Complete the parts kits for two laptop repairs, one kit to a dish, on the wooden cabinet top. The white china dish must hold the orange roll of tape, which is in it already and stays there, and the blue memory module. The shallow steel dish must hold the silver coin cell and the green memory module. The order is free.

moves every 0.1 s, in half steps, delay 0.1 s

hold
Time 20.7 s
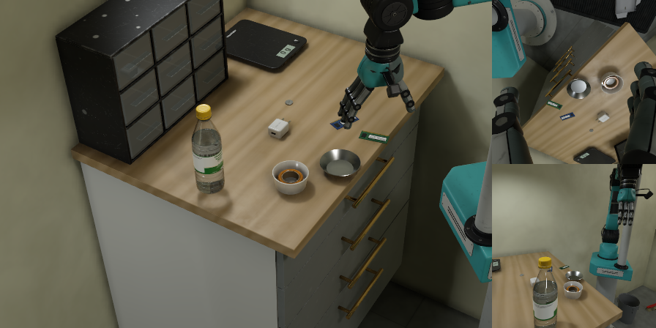C541 R550731551501600500402501480106t500436622i519562623m500562623r481562623

Ri500502499r500502499
Ri500509496r500509496
Ri500512494r500512494
Ri500520488r500520488
hold
Ri500512491r500512491
Ri500506495r500506495
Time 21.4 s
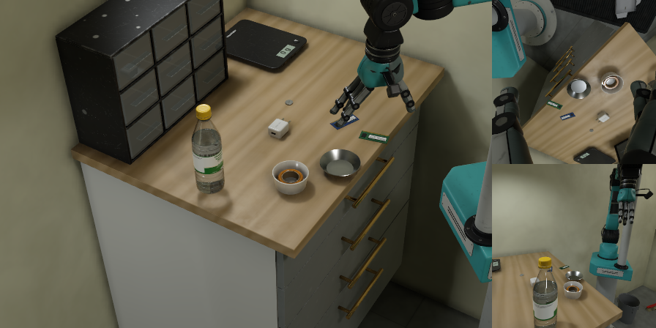C541 R550731551501600500402501480106t500436622i519580614m500562623r481580614

hold
hold
R496506514t500504500m500496500
R487518538500502500500t500507500m500493500
R478530561500506500500t500510500m500490500
R471536579500506500500t500511500m500490500
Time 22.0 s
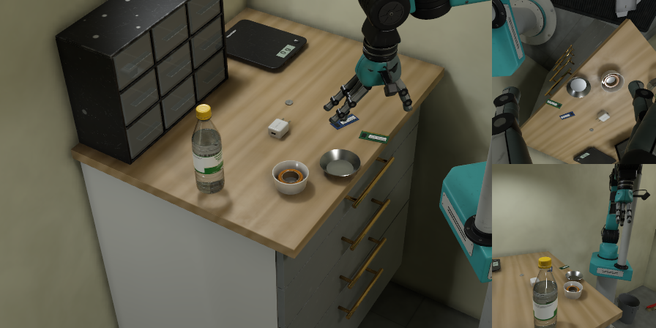C541 R548733555501600500402501481105t500439622i519586609m500559624r481586609

R467542589500506500500t500510499m500489499
R465544593500508500500t500508499m500489498
R465544593502508502500t500506500m500489495
R467544595502506502500t500506499m500490491
R467544595500506500500t500506497m500490488
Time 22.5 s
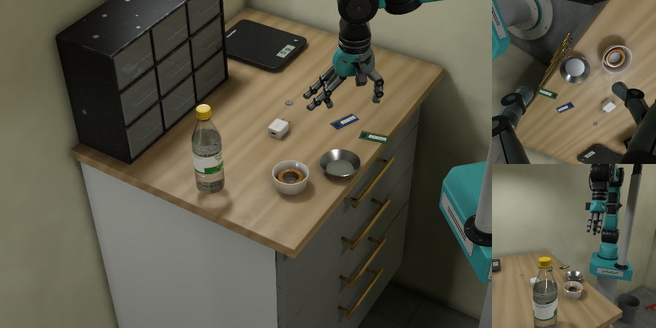C541 R539745581501600500401501488073t500452622i519586609m500540621r481586609

R465544593500508500500t500508494m500490490
R465544595502508500500t500509492m500490494
R467544595502506500500t500509490m500490498
R467544595500506502500t500510490m500497499
R465544595500508502500t500509492m500496499
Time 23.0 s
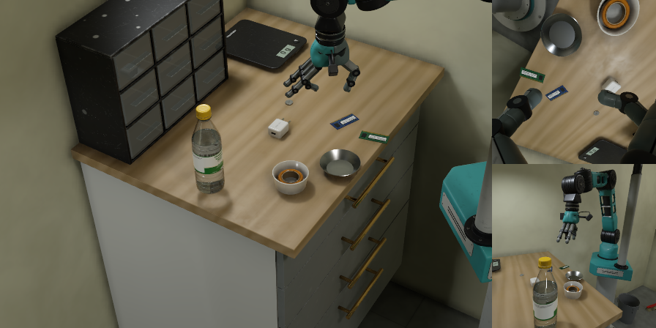C541 R531756605501600500400501494049t500463615i519586609m500527610r481586609

R465546595502508500500t500507496
R467546593502506500500t500506499
R467544595500506502500m500498500
R467544593500508502500t500504501m500499500
R467548593502508500500
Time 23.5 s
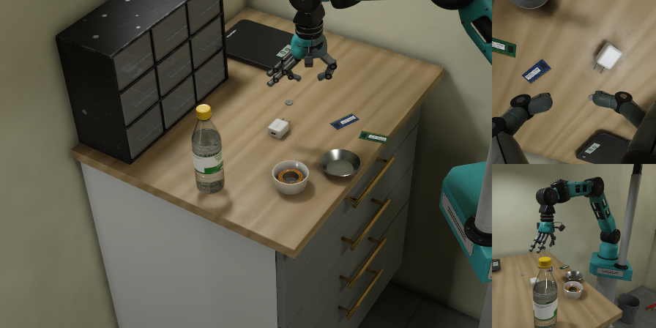C541 R521768630500600500400500501035t500474607i519586609m500523609r481586609

R467550591502506500500
R469554587
R471558581500504502500
R474556569
R480546553
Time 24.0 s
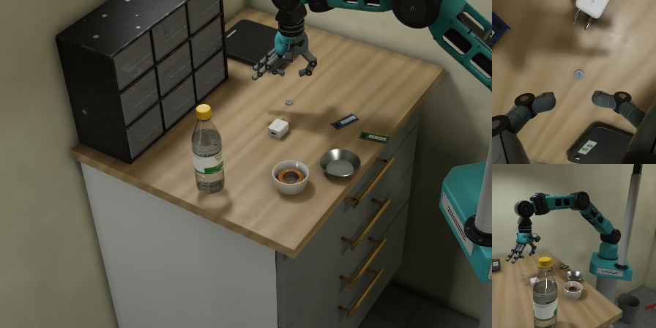C541 R512784657500600499400500507032t500476608i519586609m500522609r481586609

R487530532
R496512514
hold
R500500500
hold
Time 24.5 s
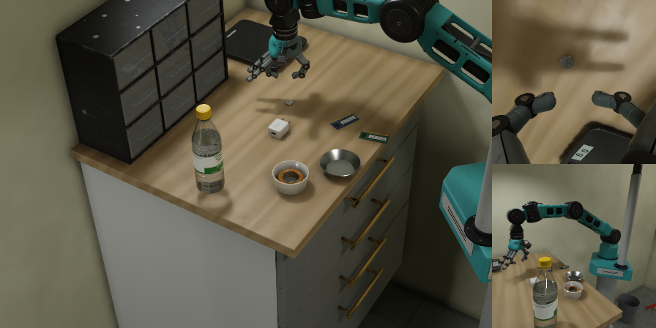C541 R510789663500600500400500507031t500476608i519586609m500522609r481586609

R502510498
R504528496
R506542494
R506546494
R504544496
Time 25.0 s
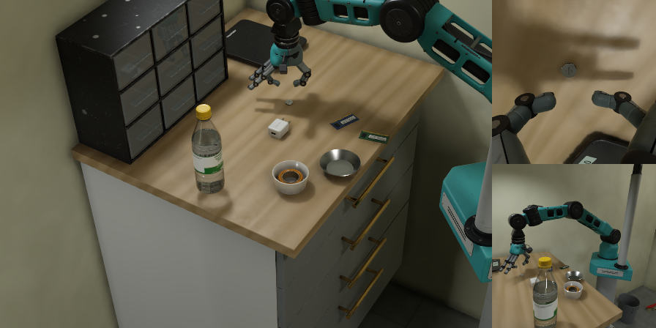C541 R511796662500600500400500507031t500476608i519586609m500522609r481586609

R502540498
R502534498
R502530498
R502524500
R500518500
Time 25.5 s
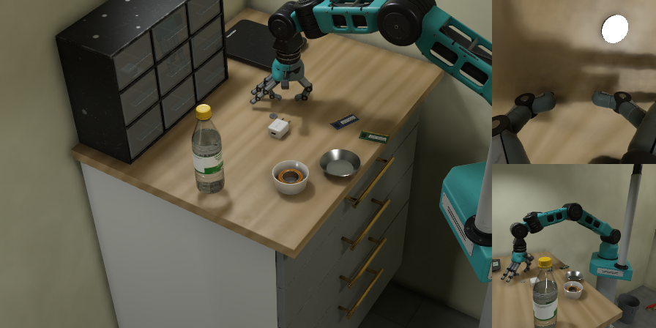C541 R512806661500600500400500506031t500476608i519586609m500522609r481586609

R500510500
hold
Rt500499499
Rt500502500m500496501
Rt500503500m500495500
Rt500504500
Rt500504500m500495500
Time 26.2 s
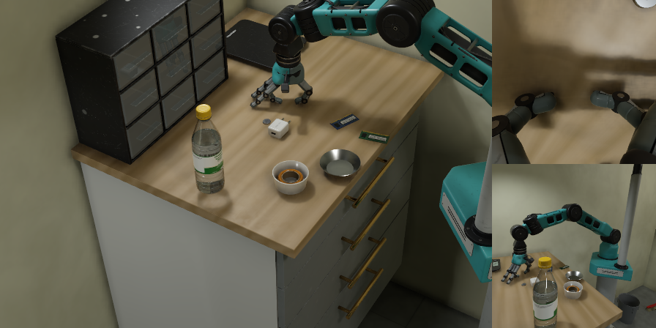C541 R512807661500600500400500507028t500477608i519586609m500520609r481586609

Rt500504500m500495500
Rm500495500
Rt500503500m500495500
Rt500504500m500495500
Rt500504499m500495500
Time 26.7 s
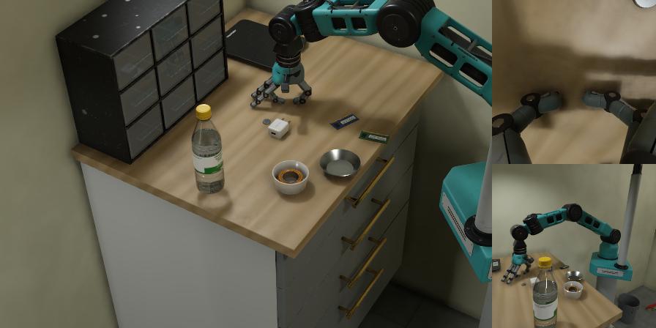C541 R512807661500600500400500507016t500482608i519586609m500513609r481586609

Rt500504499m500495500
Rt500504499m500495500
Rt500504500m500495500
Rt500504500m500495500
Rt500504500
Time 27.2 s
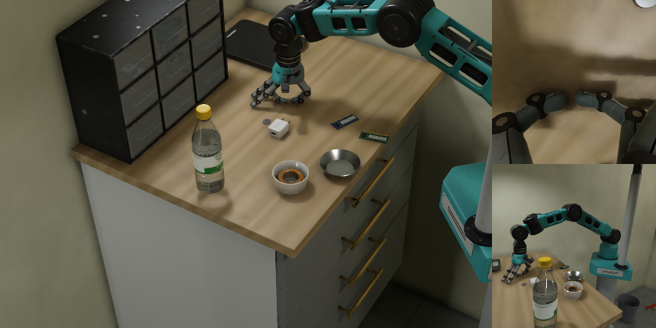C541 R512807661500600500400500507006t500486608i519586609m500507609r481586609

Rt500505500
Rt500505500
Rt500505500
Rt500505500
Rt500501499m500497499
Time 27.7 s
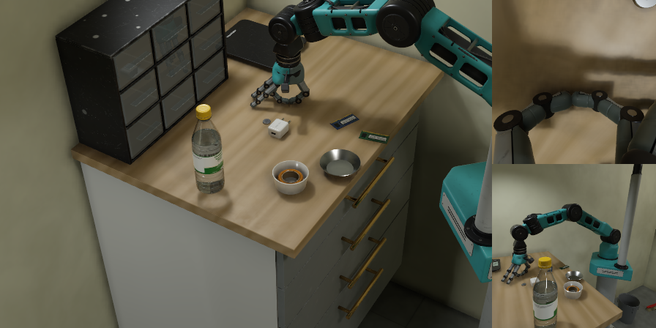C541 R512807661500600500400500507000t500493609i519586609m500504610r481586609

Rt500502498i500498502m500495497r500498502
Ri500497503r500497503
R500492500t500500499m500498498
R500476500t500493500i500499500m500508500r500499500
R496456498500496500500t500487501i500502498m500516500r500502498
R492444492500492500500t500485500i500503497m500518500r500503497
R485450479500484498500
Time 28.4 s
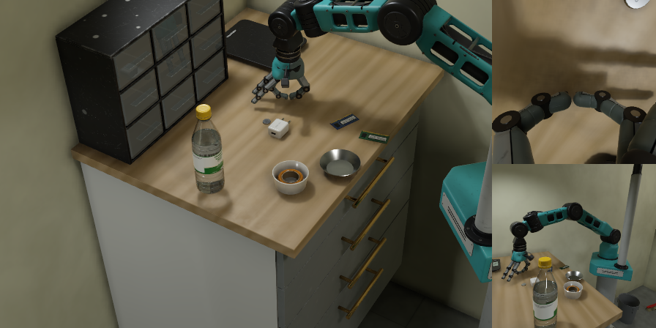C541 R511802661500600500400500505006t500488608i519583611m500509609r481583611

R477464469500474498500
R471482461500466500500
R469494459500464500500
R467500457500464500500
R465502457500464500500
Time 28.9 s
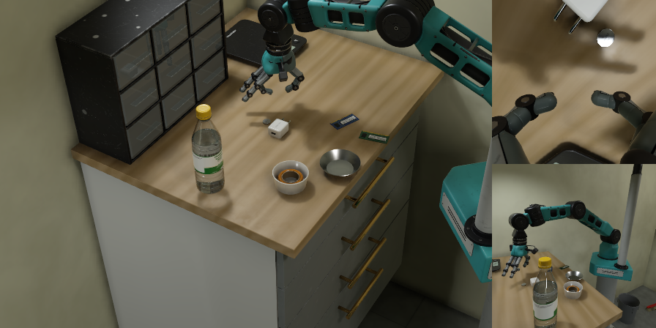C541 R504794651500600500403500477031t500476608i519586608m500522609r481586608

R469504459500468500500
R471510463500476500500
R479508475500486500500
R490504490500494500500
hold
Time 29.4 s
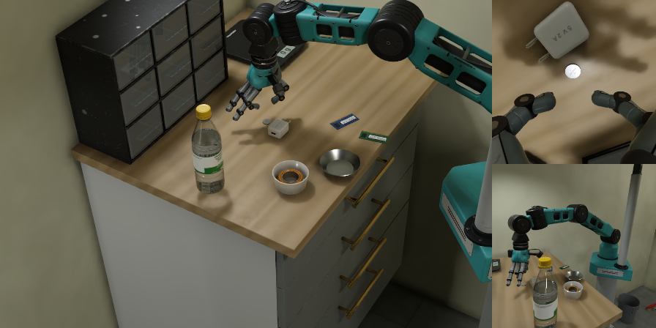C541 R497795643500600500410500456031t500476608i519586608m500522609r481586608

hold
R500502500
R502516500
R502532500
R502538500
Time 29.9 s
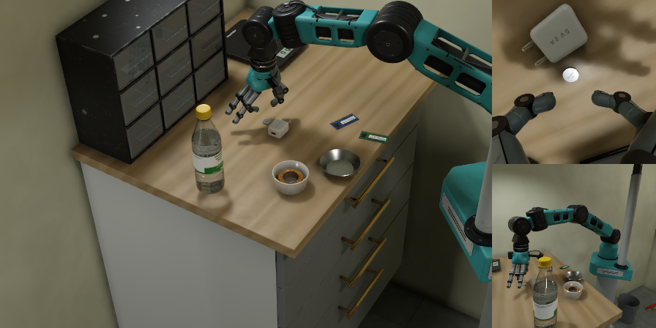C541 R497799642500600500410500456031t500476608i519586608m500522609r481586608

R502536500
R500530500
R500526500
R500522500
R500516500
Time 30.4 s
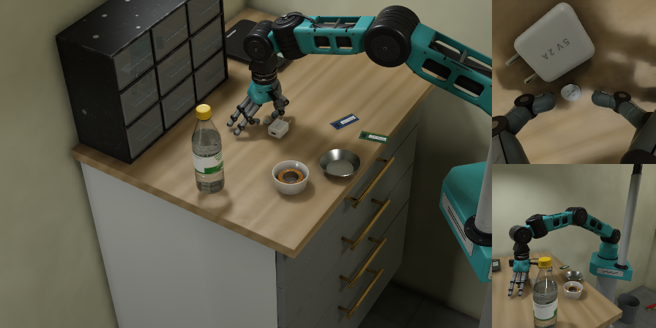C541 R497807642500600500410500456031t500476608i519586608m500522609r481586608

R500508500
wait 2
Rt500503500m500498500
Rt500506500m500495500
hold
Rm500495500
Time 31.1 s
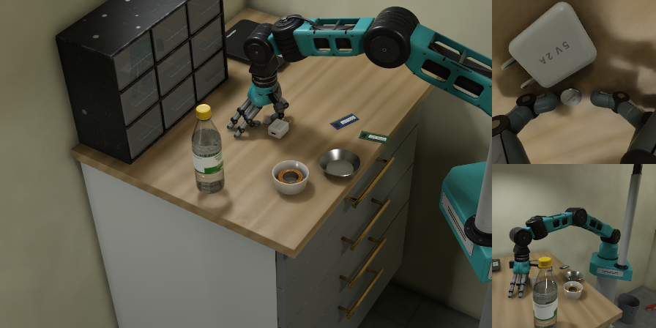C541 R497808642500600500410500456025t500480607i519586608m500519609r481586608

Rm500495500
hold
Rt500502500m500496500
Rt500503500m500496500
Rm500496501
Rt500499500m500500501
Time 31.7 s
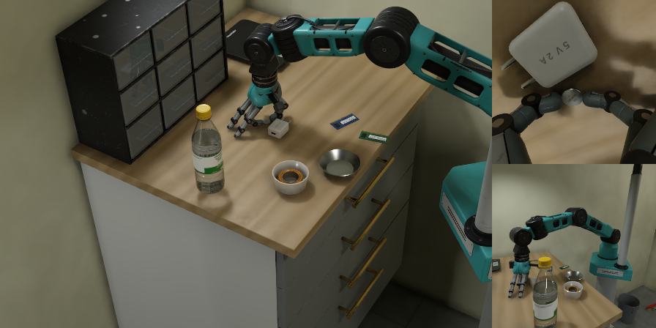C541 R497808642500600500410500456016t500482607i519586608m500513609r481586608

Rt500501500i500499501m500497499r500499501
Rt500502498i500496504m500496497r500496504
Ri500495504r500495504
Rt500504499i500495504m500495498r500495504
Ri500495504r500495504
Ri500495504r500495504
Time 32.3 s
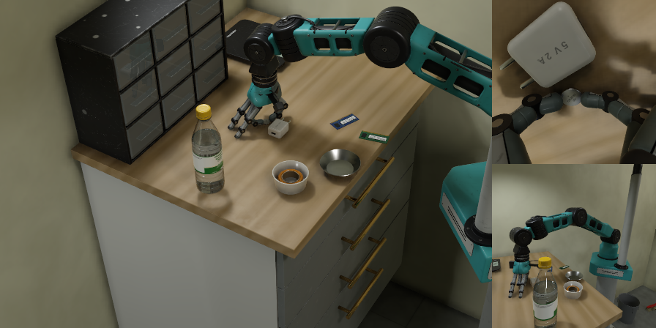C541 R497807642500600500410500456015t500483607i519583611m500512608r481583611

Rt500503499i500495504r500495504
R502502500
R502496500i500495504r500495504
R502486500
R502474500t500504499i500495504m500494498r500495504
R500466498i500495504r500495503
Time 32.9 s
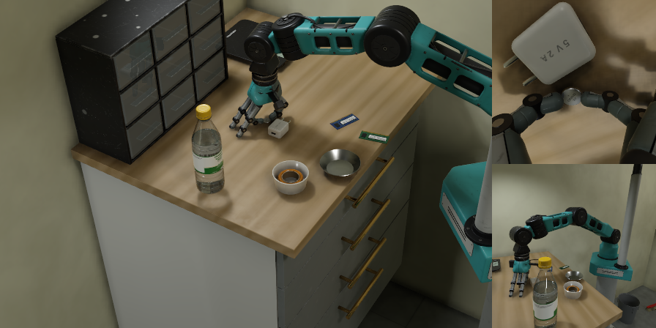C541 R498805642500600500410500456015t500483607i519579615m500512609r481579615

R504458494500506500500
R510456488500512500500i500499500r500499501
R517462481500516500500r500497501
R523474475500520500500
R527484471500526500500i500497502r500499501
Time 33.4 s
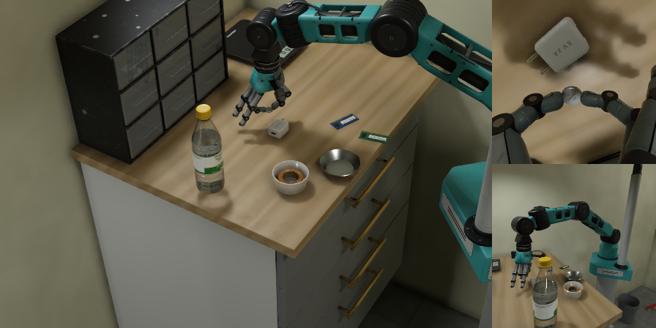C541 R500795639500600500406500465014t500483608i519575617m500512609r481574618

R529492469500530500500i500495503r500497502
R531498465500532500500
R533500461498534500500i500497501r500500499
R533500461498534500500i500498501r500501499
R535498461500534500500i500498501r500500499
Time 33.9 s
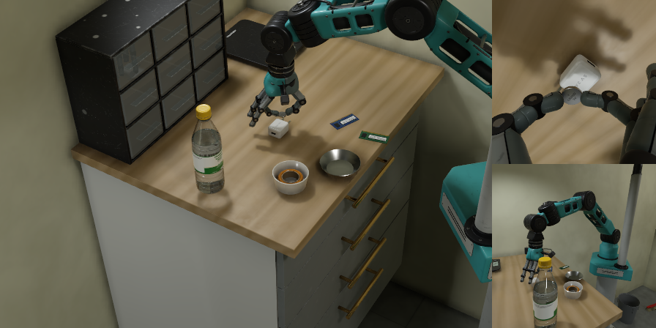C541 R509794630500600500400500494014t500483608i519570619m500512609r481571619

R535498459500536498500r500497501
R535500459500536498500
R535502459500536500500
R537500461498536500500
R535498461498536500500
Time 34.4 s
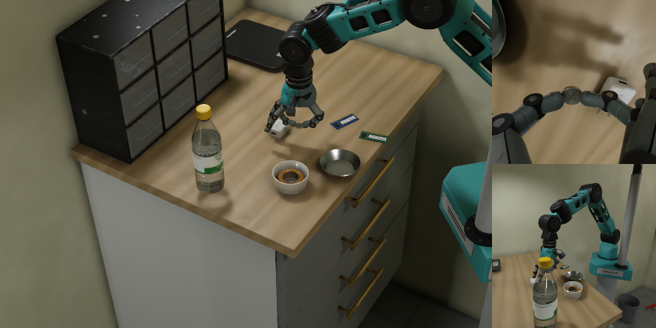C541 R517794620500600500403500524014t500483608i519569620m500512609r481569620

R535500459500534500500
R535500459500534500500
R535500461498536500500
R535500459498536500500
R535500459500536498500
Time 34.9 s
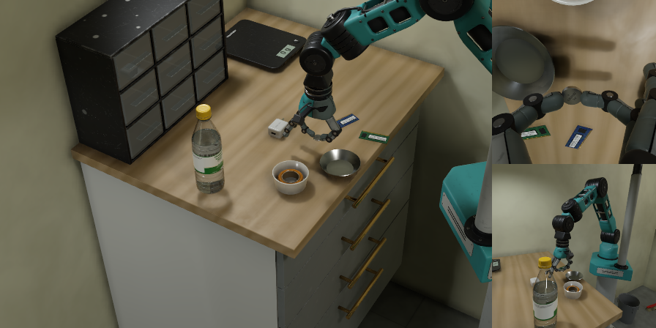C541 R527794609500600500416500555014t500483608i519569620m500512609r481569620

R535500461500534498500
R533500465500532500500
R527500471500528500500
R519498477500520500500
R510500488498510500500
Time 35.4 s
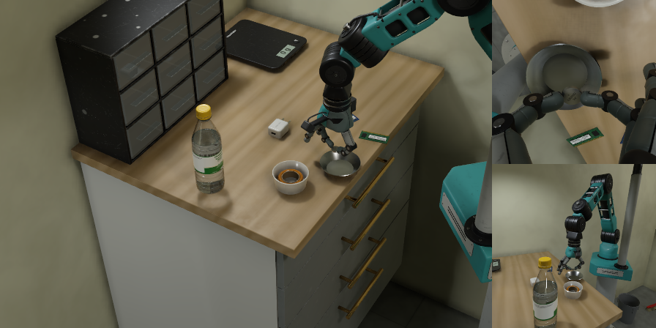C541 R537794598500600500439500579014t500483608i519569620m500512609r481569620

R504500496
R500500500500500500500
hold
R500502500
R502514504
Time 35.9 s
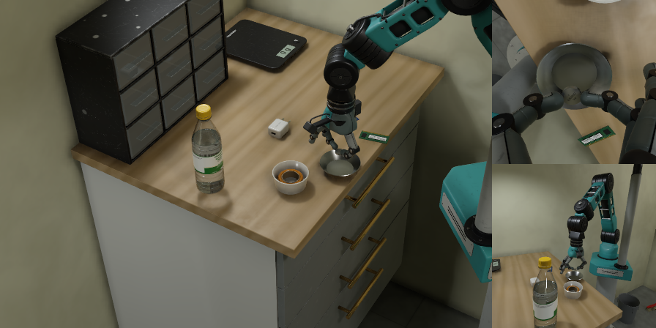C541 R538793597500600500441500581014t500483608i519569620m500512609r481569620

R506528508
R506534510
R504534506
R502530502
R500526502
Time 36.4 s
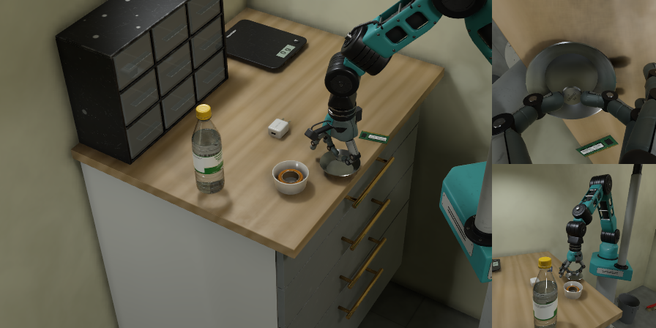C541 R539801599500600500441500580014t500483608i519569620m500512609r481569620

R500520502
R500514500t500503499m500496498
Rt500501499m500498499
Rt500499500m500501500
R500502500
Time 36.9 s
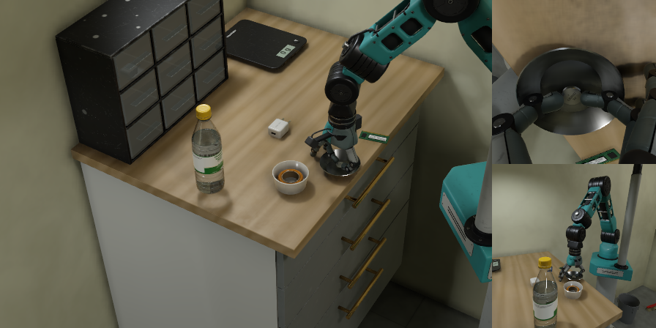C541 R539805599500600500441500580014t500483608i519569620m500512609r481569620

Rt500498500m500502500
Rm500502500
Rt500497500m500504500
Rt500497500
Rt500497500m500504500
Rt500496500m500504501
Rm500505501
Rt500496501
Rm500505502
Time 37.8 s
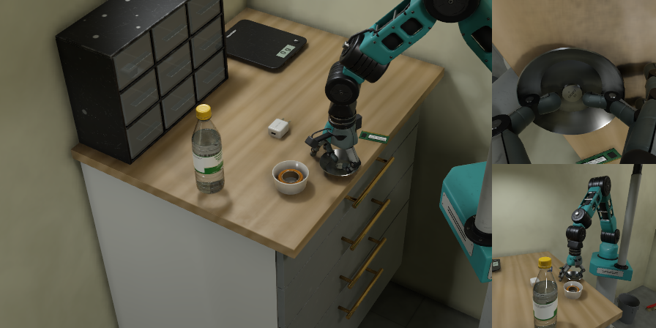C541 R539805599500600500441500580019t500480607i519569620m500514608r481569620

Rm500506502
Rt500496501
Rt500496502
Rt500495502m500507503
R500500500t500494502m500508503
R500488500t500490501i500507496m500514502r500507496
R502474500500502500500t500486501i500511493m500518501r500510495
R506458506500508500500t500485500i500511493m500519499r500514492
R512452514500516500500t500496501i500511492m500505499r500511492
R523466527500530500500t500501500i500508494m500498499
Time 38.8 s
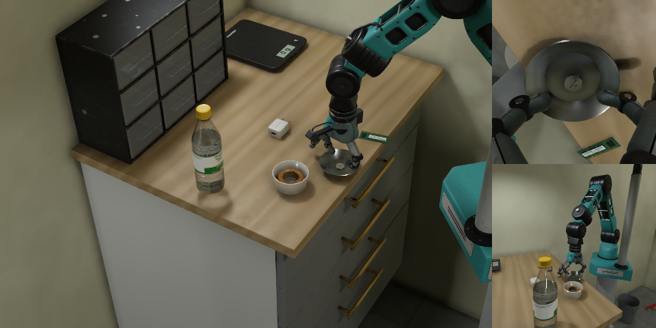C541 R540798600500600500444500583049t500468608i519579614m500532610r481581613

R535486537500542500500t500505499m500494499r500503497
R541496545500550500500i500503497r500506495
R542500547500554498500
R542502547500556498500t500501500m500499500
R542502547500556500500r500502498
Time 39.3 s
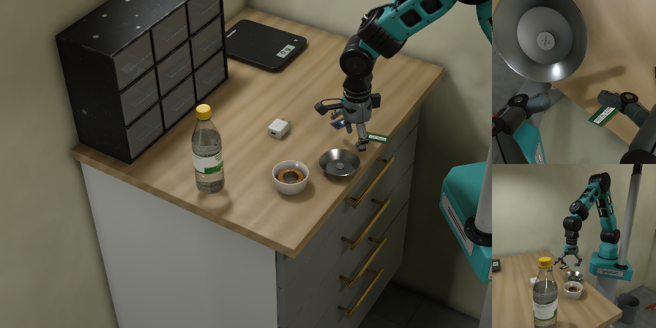C541 R549795611500600500484500599041t500471607i519585609m500527609r481585609

R542502547500554500500
R541502545500550500500
R533502537500542500500r500502498
R525500527500532500500
R514500514500516500500
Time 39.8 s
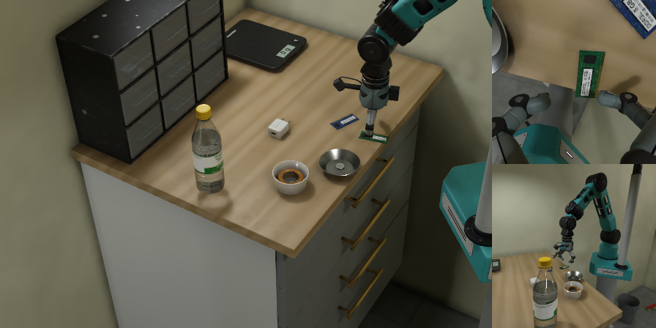C541 R559795622500600500527500596041t500472608i519586608m500527609r481584610

hold
Rr500502498
hold
R500502500
R502516504500502500500
R506532510
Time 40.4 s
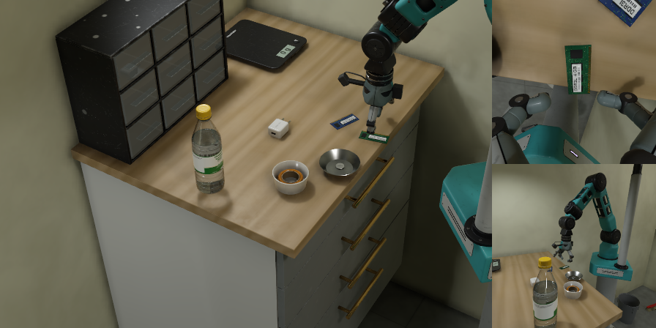C541 R561795623500600500534500594041t500472608i519586608m500527609r481585610

R506536512500502500500
R504534510
R502532506
R500528502
R500520500
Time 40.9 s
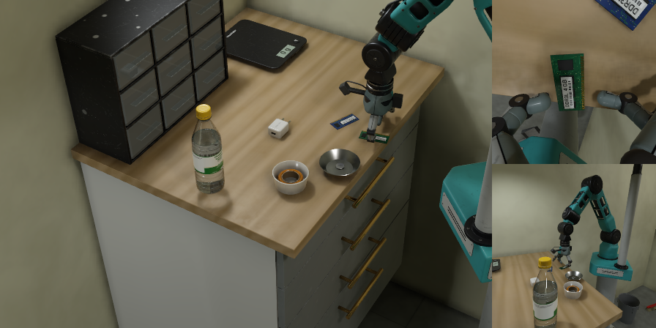C541 R562804626500600500535500594041t500472608i519586608m500527609r481585610

R500516500
hold
Rr500501499
Rt500504500m500497501
Rt500505500m500496501
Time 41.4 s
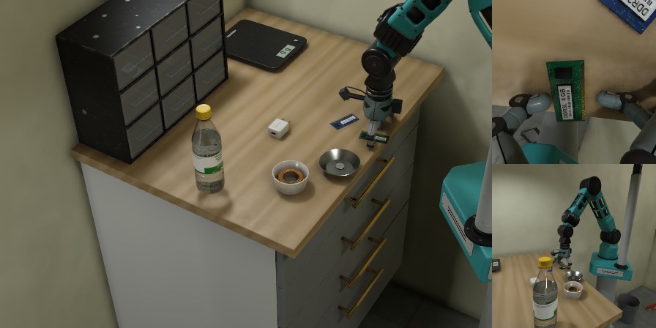C541 R562807626500600500535500594040t500472607i519586608m500527608r481585610

hold
Rm500495500
Rt500503500m500495500
hold
Rm500496500
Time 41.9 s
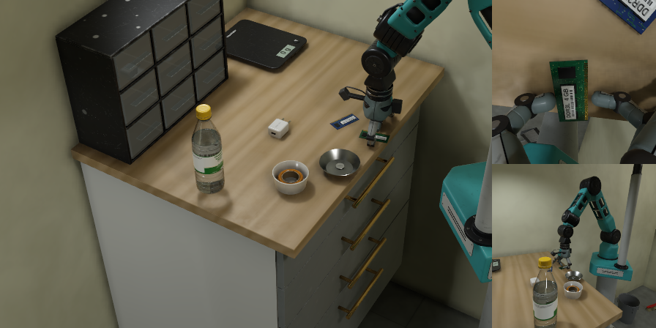C541 R562807626500600500535500594030t500476607i519586608m500521609r481585610

Rt500503500m500496500
Rm500496500
Rt500499500m500500501
Rt500500499i500499501m500497499
Rt500502499i500497503m500495498r500497502
Ri500496504r500495504
Rt500504499i500495504m500495498r500494505
Ri500495504m500495499r500494505
R500504498i500495504
Ri500495504r500494504
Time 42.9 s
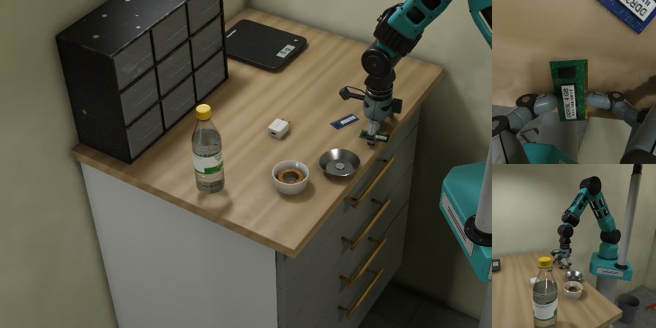C541 R562807626500600501535499594025t500478607i519583611m500517608r481583611

R500500498i500495504
R500492498
R500480498t500504499i500495504m500494498r500495504
R500470500i500494504r500494504
R498460496r500494504
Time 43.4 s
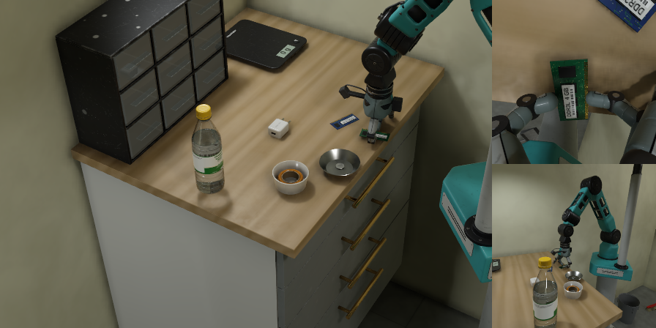C541 R562804626500600500535500594024t500478608i519578615m500517609r481578615

R492452490i500498502r500496502
R481454479500496500500i500497502r500496502
R469462465500492500500
R458476451498490500500i500499501r500496502
R448490440498488500500
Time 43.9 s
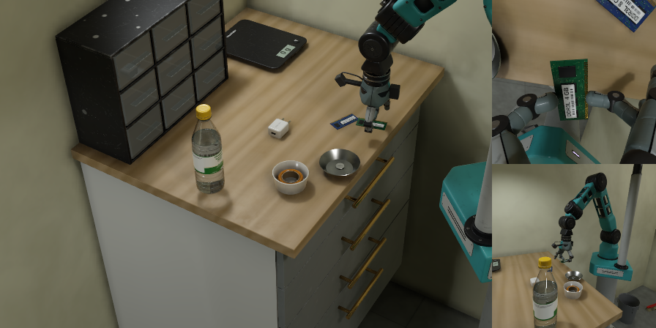C541 R558794621500600500532500595024t500478608i519574618m500517609r481572619

R442498432500488500500
R440500428500488500500i500503498
R444500434500488500500
R456500447500490500500
R471500465500494500500
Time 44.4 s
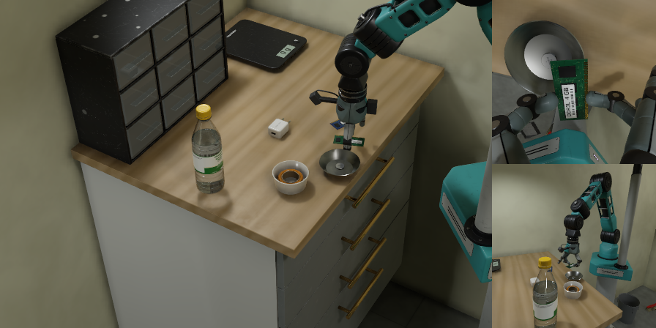C541 R543793604500600500521500598024t500478608i519576617m500517609r481569620

R488500486
hold
hold
R500500502
hold
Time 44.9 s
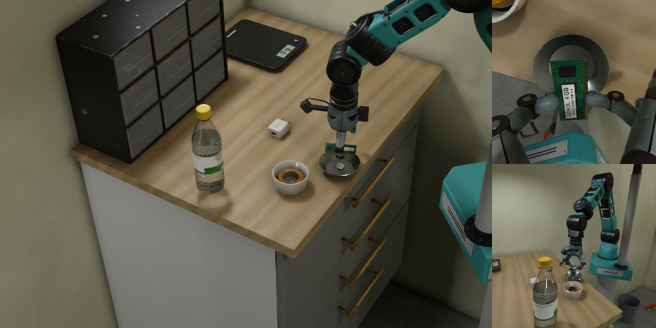C541 R539793599500600500519500598024t500478608i519577616m500517609r481569620

hold
R498500502
hold
R500500500500498500500
hold
hold
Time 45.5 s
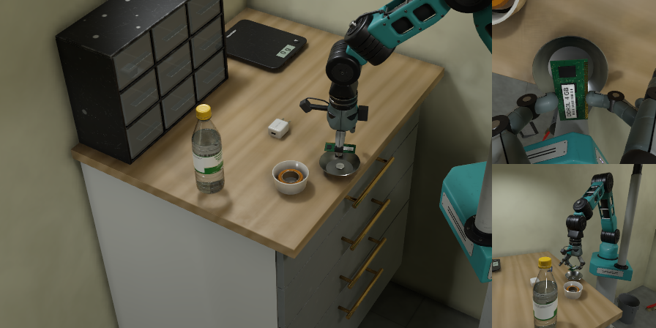C541 R539793599500600500518500598024t500478608i519577616m500517609r481569620

R500514500
R500528498
R500534498
R500530498
R500528498
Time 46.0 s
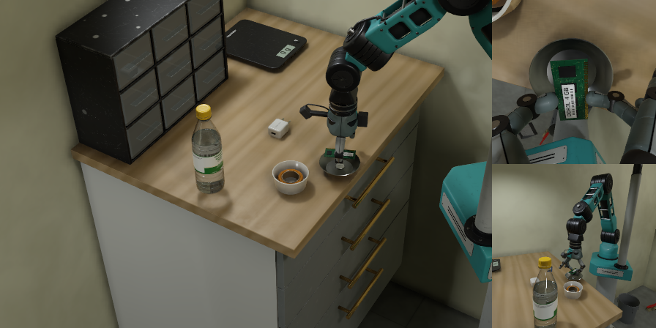C541 R539797599500600500518500598024t500478608i519577616m500517609r481569620

R500524500
R502518500
R500514500t500503499m500495498
Rt500501500m500498500
R500502500t500499500m500501500
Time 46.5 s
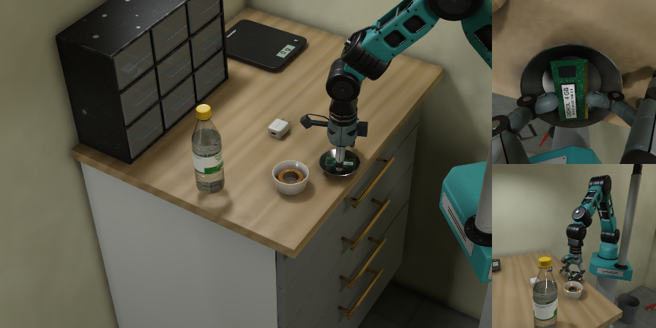C541 R539803599500600500518500598024t500478608i519577616m500517609r481569620

hold
Rt500498500m500502500
Rt500498500i500501499m500503500r500502499
Rt500498500i500505496m500505500r500509495
Rt500499500r500510494
Ri500507495m500504500r500509494
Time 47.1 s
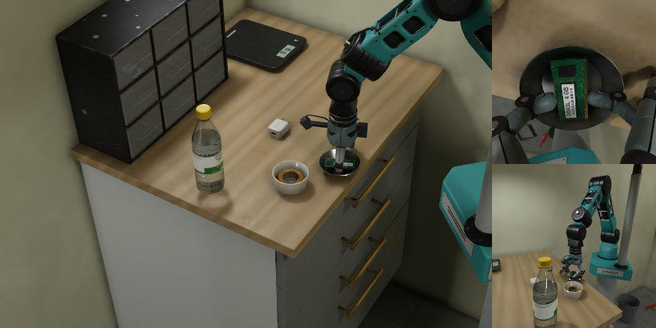C541 R539803599500600500518500598028t500476608i519576616m500519609r481571619

Ri500504497m500503500r500505496
Ri500504497
hold
Rm500501500
hold
Rm500499500
hold
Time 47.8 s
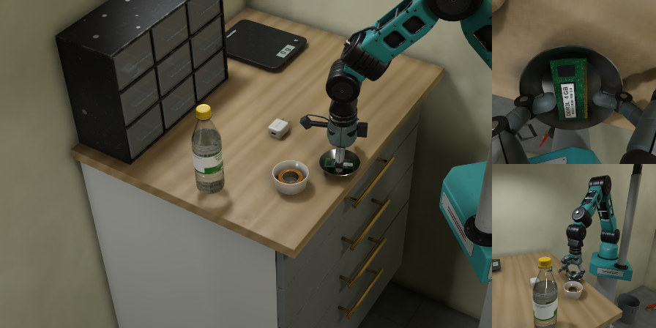C541 R539803599500600500518500598032t500476608i519582612m500523609r481580613

hold
R500486500t500495500i500502498m500504500r500503498
R500470502t500494500i500503498
R502458514500492500500t500496500i500503497r500504497
R503458530500482500500r500503497
R504472552500468500500r500503498
R506492574500456500500
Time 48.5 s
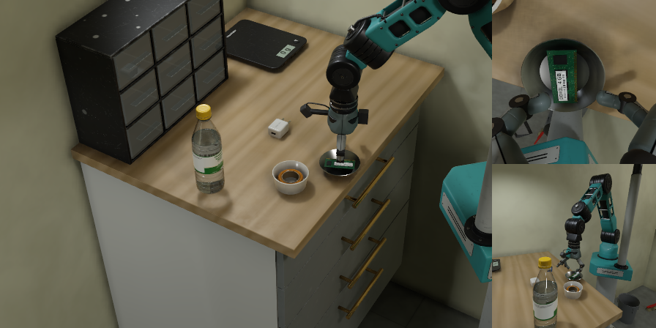C541 R540795603500600500509500600040t500471608i519585610m500527609r481584610

R507500588500448500500i500501499
R509500592502444500500
R509502594502444500500
R507504592502450500500t500501500
R507508578500462500500
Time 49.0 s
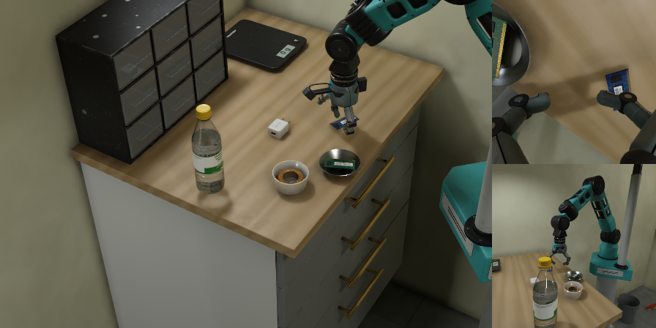C541 R542794625500600500465500594041t500471608i519586608m500527609r481586609

R506510560500476500500
R503506532502488500500
R502502510
R500500500
hold
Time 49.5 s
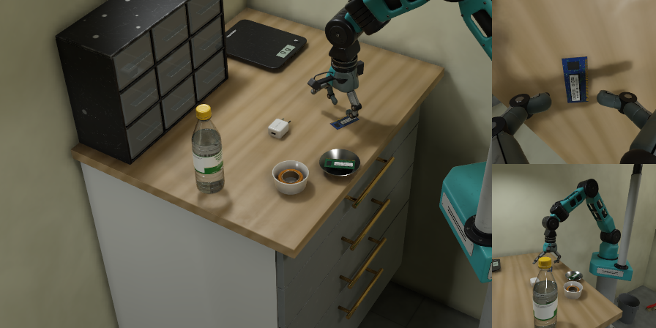C541 R543796638500600500446500584040t500472608i519586608m500527609r481586609

hold
hold
R500500498
hold
R500500498
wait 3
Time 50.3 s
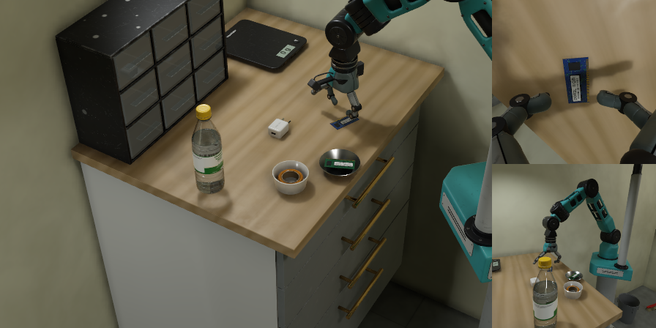C541 R543796638500600500446500584040t500472608i519586608m500527609r481586609

R500514504500498500500
R500530508
R500536510498498500500
R500534506500498500500
R500530504500498500500
R500526502
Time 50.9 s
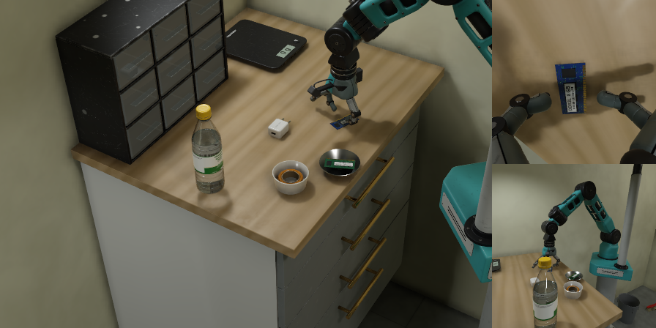C541 R543804639500600500445500583040t500472608i519586608m500527609r481586609

R500518502
R500514500
R500508500
hold
Rt500501500m500499500
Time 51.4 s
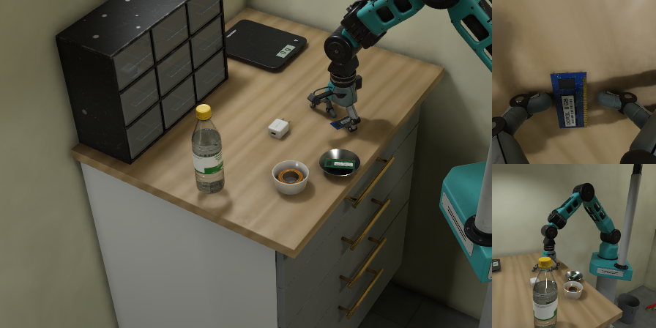C541 R543807640500600500445500583039t500472607i519586608m500527609r481586609

Rt500505500m500495500
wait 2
Rm500496501
Rm500496501
Rt500502501m500496501
Rt500503500m500495500
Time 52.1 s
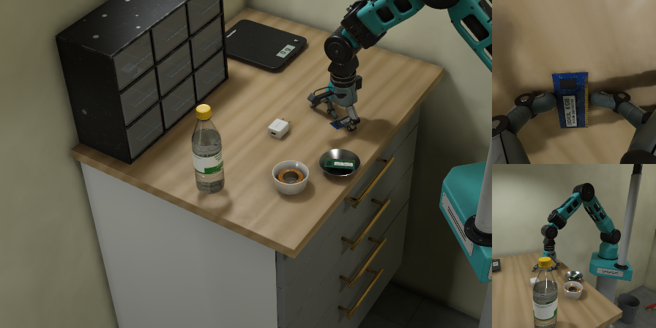C541 R543807640500600500445500583029t500477607i519586608m500520609r481586609

Rt500504500m500495500
Rm500498500
Rt500501499i500499501m500498499
Rt500502499i500496503m500495498r500497502
Ri500495504r500495505
Rt500503499i500495504m500494498r500494505
Ri500495504
hold
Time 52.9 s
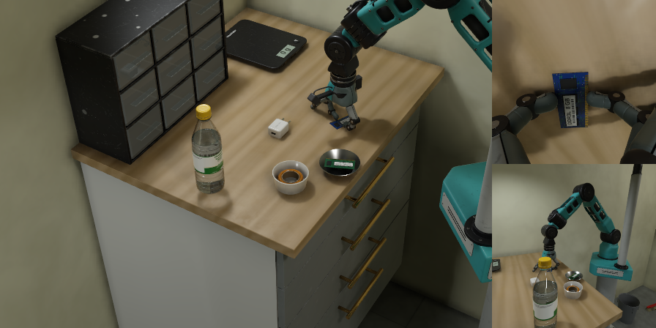C541 R543807640500600500445500583025t500478607i519583611m500517609r481584611

Ri500495504r500495504
R500502498
R502494498
R502486498i500495504r500495504
R500474500t500504498i500494504m500494498r500495504
R498464500i500494504
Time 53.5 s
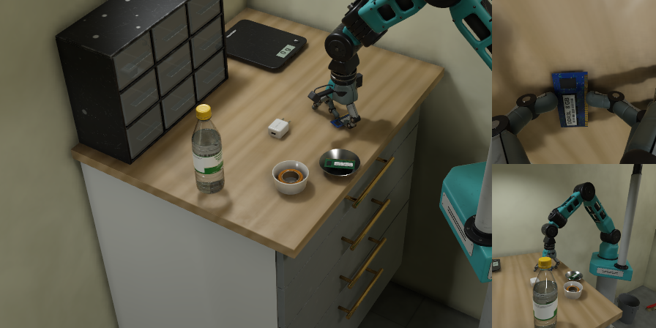C541 R543805640500600500445500583024t500478608i519578615m500517609r481579615

R500456500
R498450496t500504499i500495503
R490446486500504502500
R479446471500508504500
R466460453498514506500i500497501
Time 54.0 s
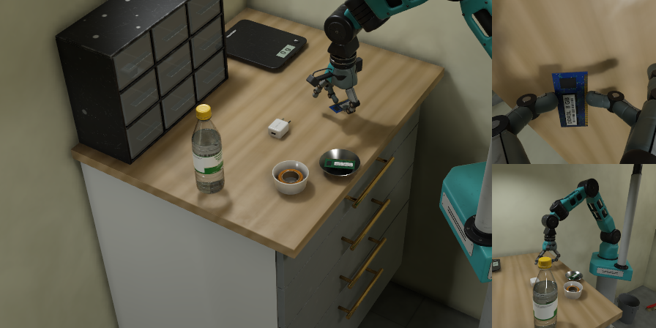C541 R541792638499600500446499584024t500478608i519571619m500517609r481576617

R456478437498518510500
R448492424498522512500
R445498418498524512500
R443500414496524512500
R441500412496524514500
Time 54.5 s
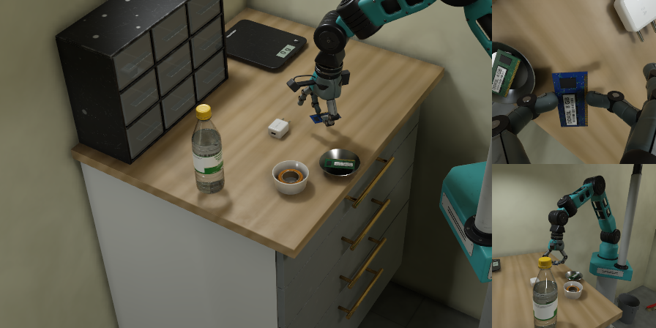C541 R526788616488599499466497594024t500478608i519569620m500517609r481576617

R439500412494524514500
R439500412494524514500
R443502418494524512500
R447500422494522512500
R456500437494516510500
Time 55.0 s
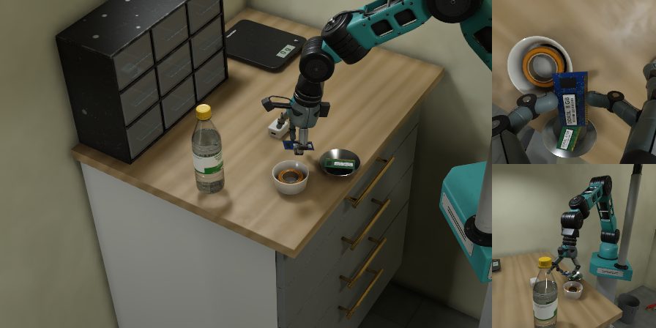C541 R511788596478597498486498599024t500478608i519569620m500517609r481576617

R470500451496512508500
R483500473
R494500492500502502500
R500500502
hold
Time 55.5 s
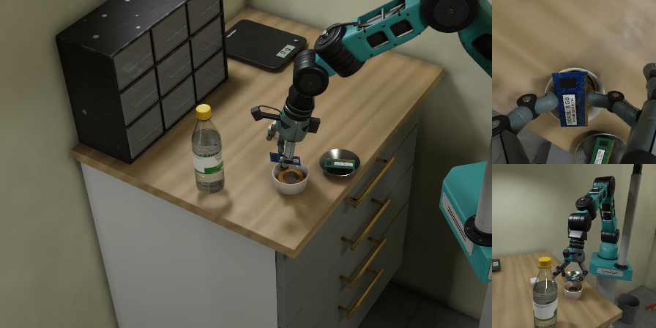C541 R505788587473596498494500600024t500478608i519569620m500517609r481576617

hold
R500500500
R502508500
R506520500
R508530500
R508532500
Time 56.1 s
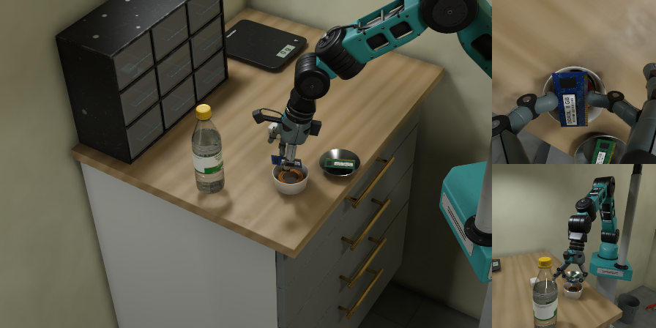C541 R506791587473596498493500600024t500478608i519569620m500517609r481576617

R506532500
R502526500
R500520500
R500518500
R500512500t500502499m500497499
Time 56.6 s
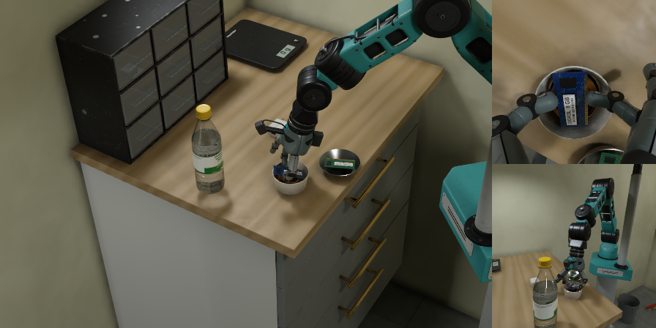C541 R507798587473596498493500600024t500478608i519569620m500517609r481576617

Rt500501500m500499500
R500500500t500499500m500501500
hold
Rt500498500m500502500
Rt500496500i500507496m500505500r500504497
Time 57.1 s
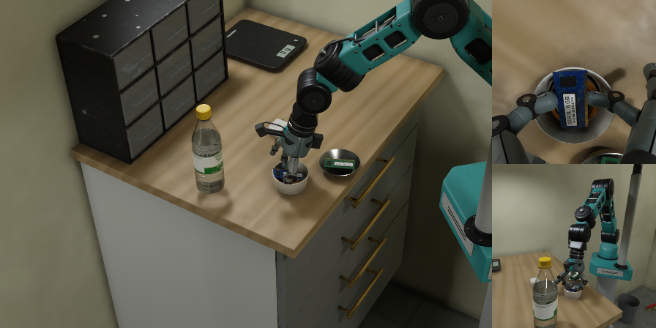C541 R507799587473596498493500600025t500477608i519569620m500517609r481576617

Rt500498500i500512493m500505500r500505496
Ri500513492r500504497
Ri500511492r500503497
Ri500507494r500503497
Ri500505496r500503497
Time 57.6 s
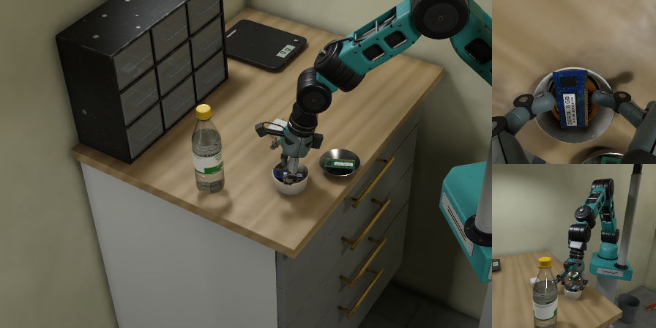C541 R507799587473596498493500600032t500475608i519582612m500522609r481579615

Rt500501500r500505496
Rr500504497
Rr500505496
hold
R500494500r500503497
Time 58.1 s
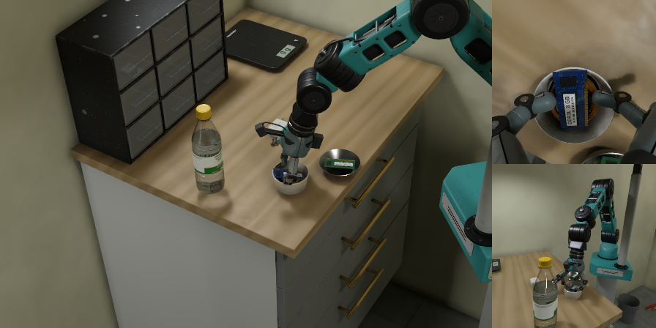C541 R507799587473596498493500600032t500476608i519586608m500523609r481582613

R500482500r500503497
R500466500t500496500m500504500r500503497
R502454500t500493500m500507500r500502498
R508444500500500496500t500490503m500510503
R516434499500500490500t500488507m500511507
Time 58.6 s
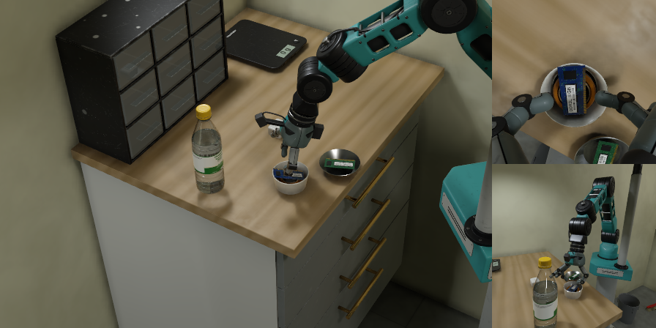C541 R508791587473596498493500600039t500473608i519586609m500526609r481581613

R526430497500500486500t500487510m500512510
R538430495501500480500t500490510m500510510r500504497
R538436495503500480500
R532448497503500482500
R522466499500500486500r500503497
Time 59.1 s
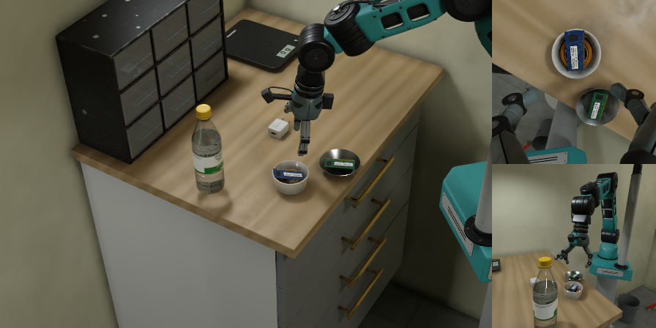C541 R516773586487599499494500600069t500458620i519586609m500542621r481582612

R510486500r500503497
Rr500503497
Rt500499500r500502498
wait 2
Rr500502498
Rr500502498
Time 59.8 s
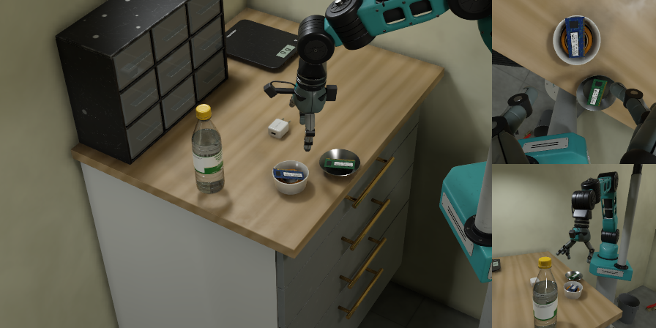C541 R518770586492600499494500600070t500457621i519586609m500542622r481581613

Rr500502498
hold
hold
Rr500504497
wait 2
Rr500503497
Rr500503497
Rr500503497
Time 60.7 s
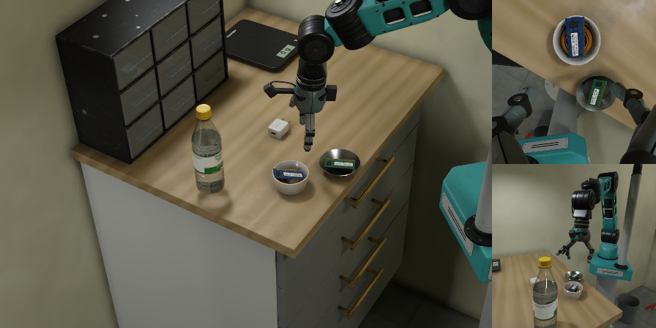C541 R518770586492600499494500600070t500457621i519586609m500542622r481583611

Rr500502498
hold
hold
Rr500502498
Rr500504496
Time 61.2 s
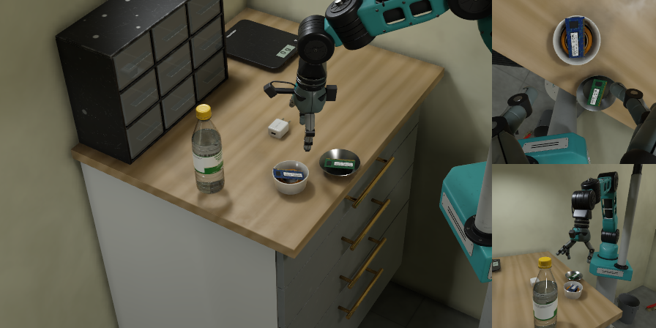C541 R518770586492600499494500600070t500457621i519586609m500542622r481582612

done
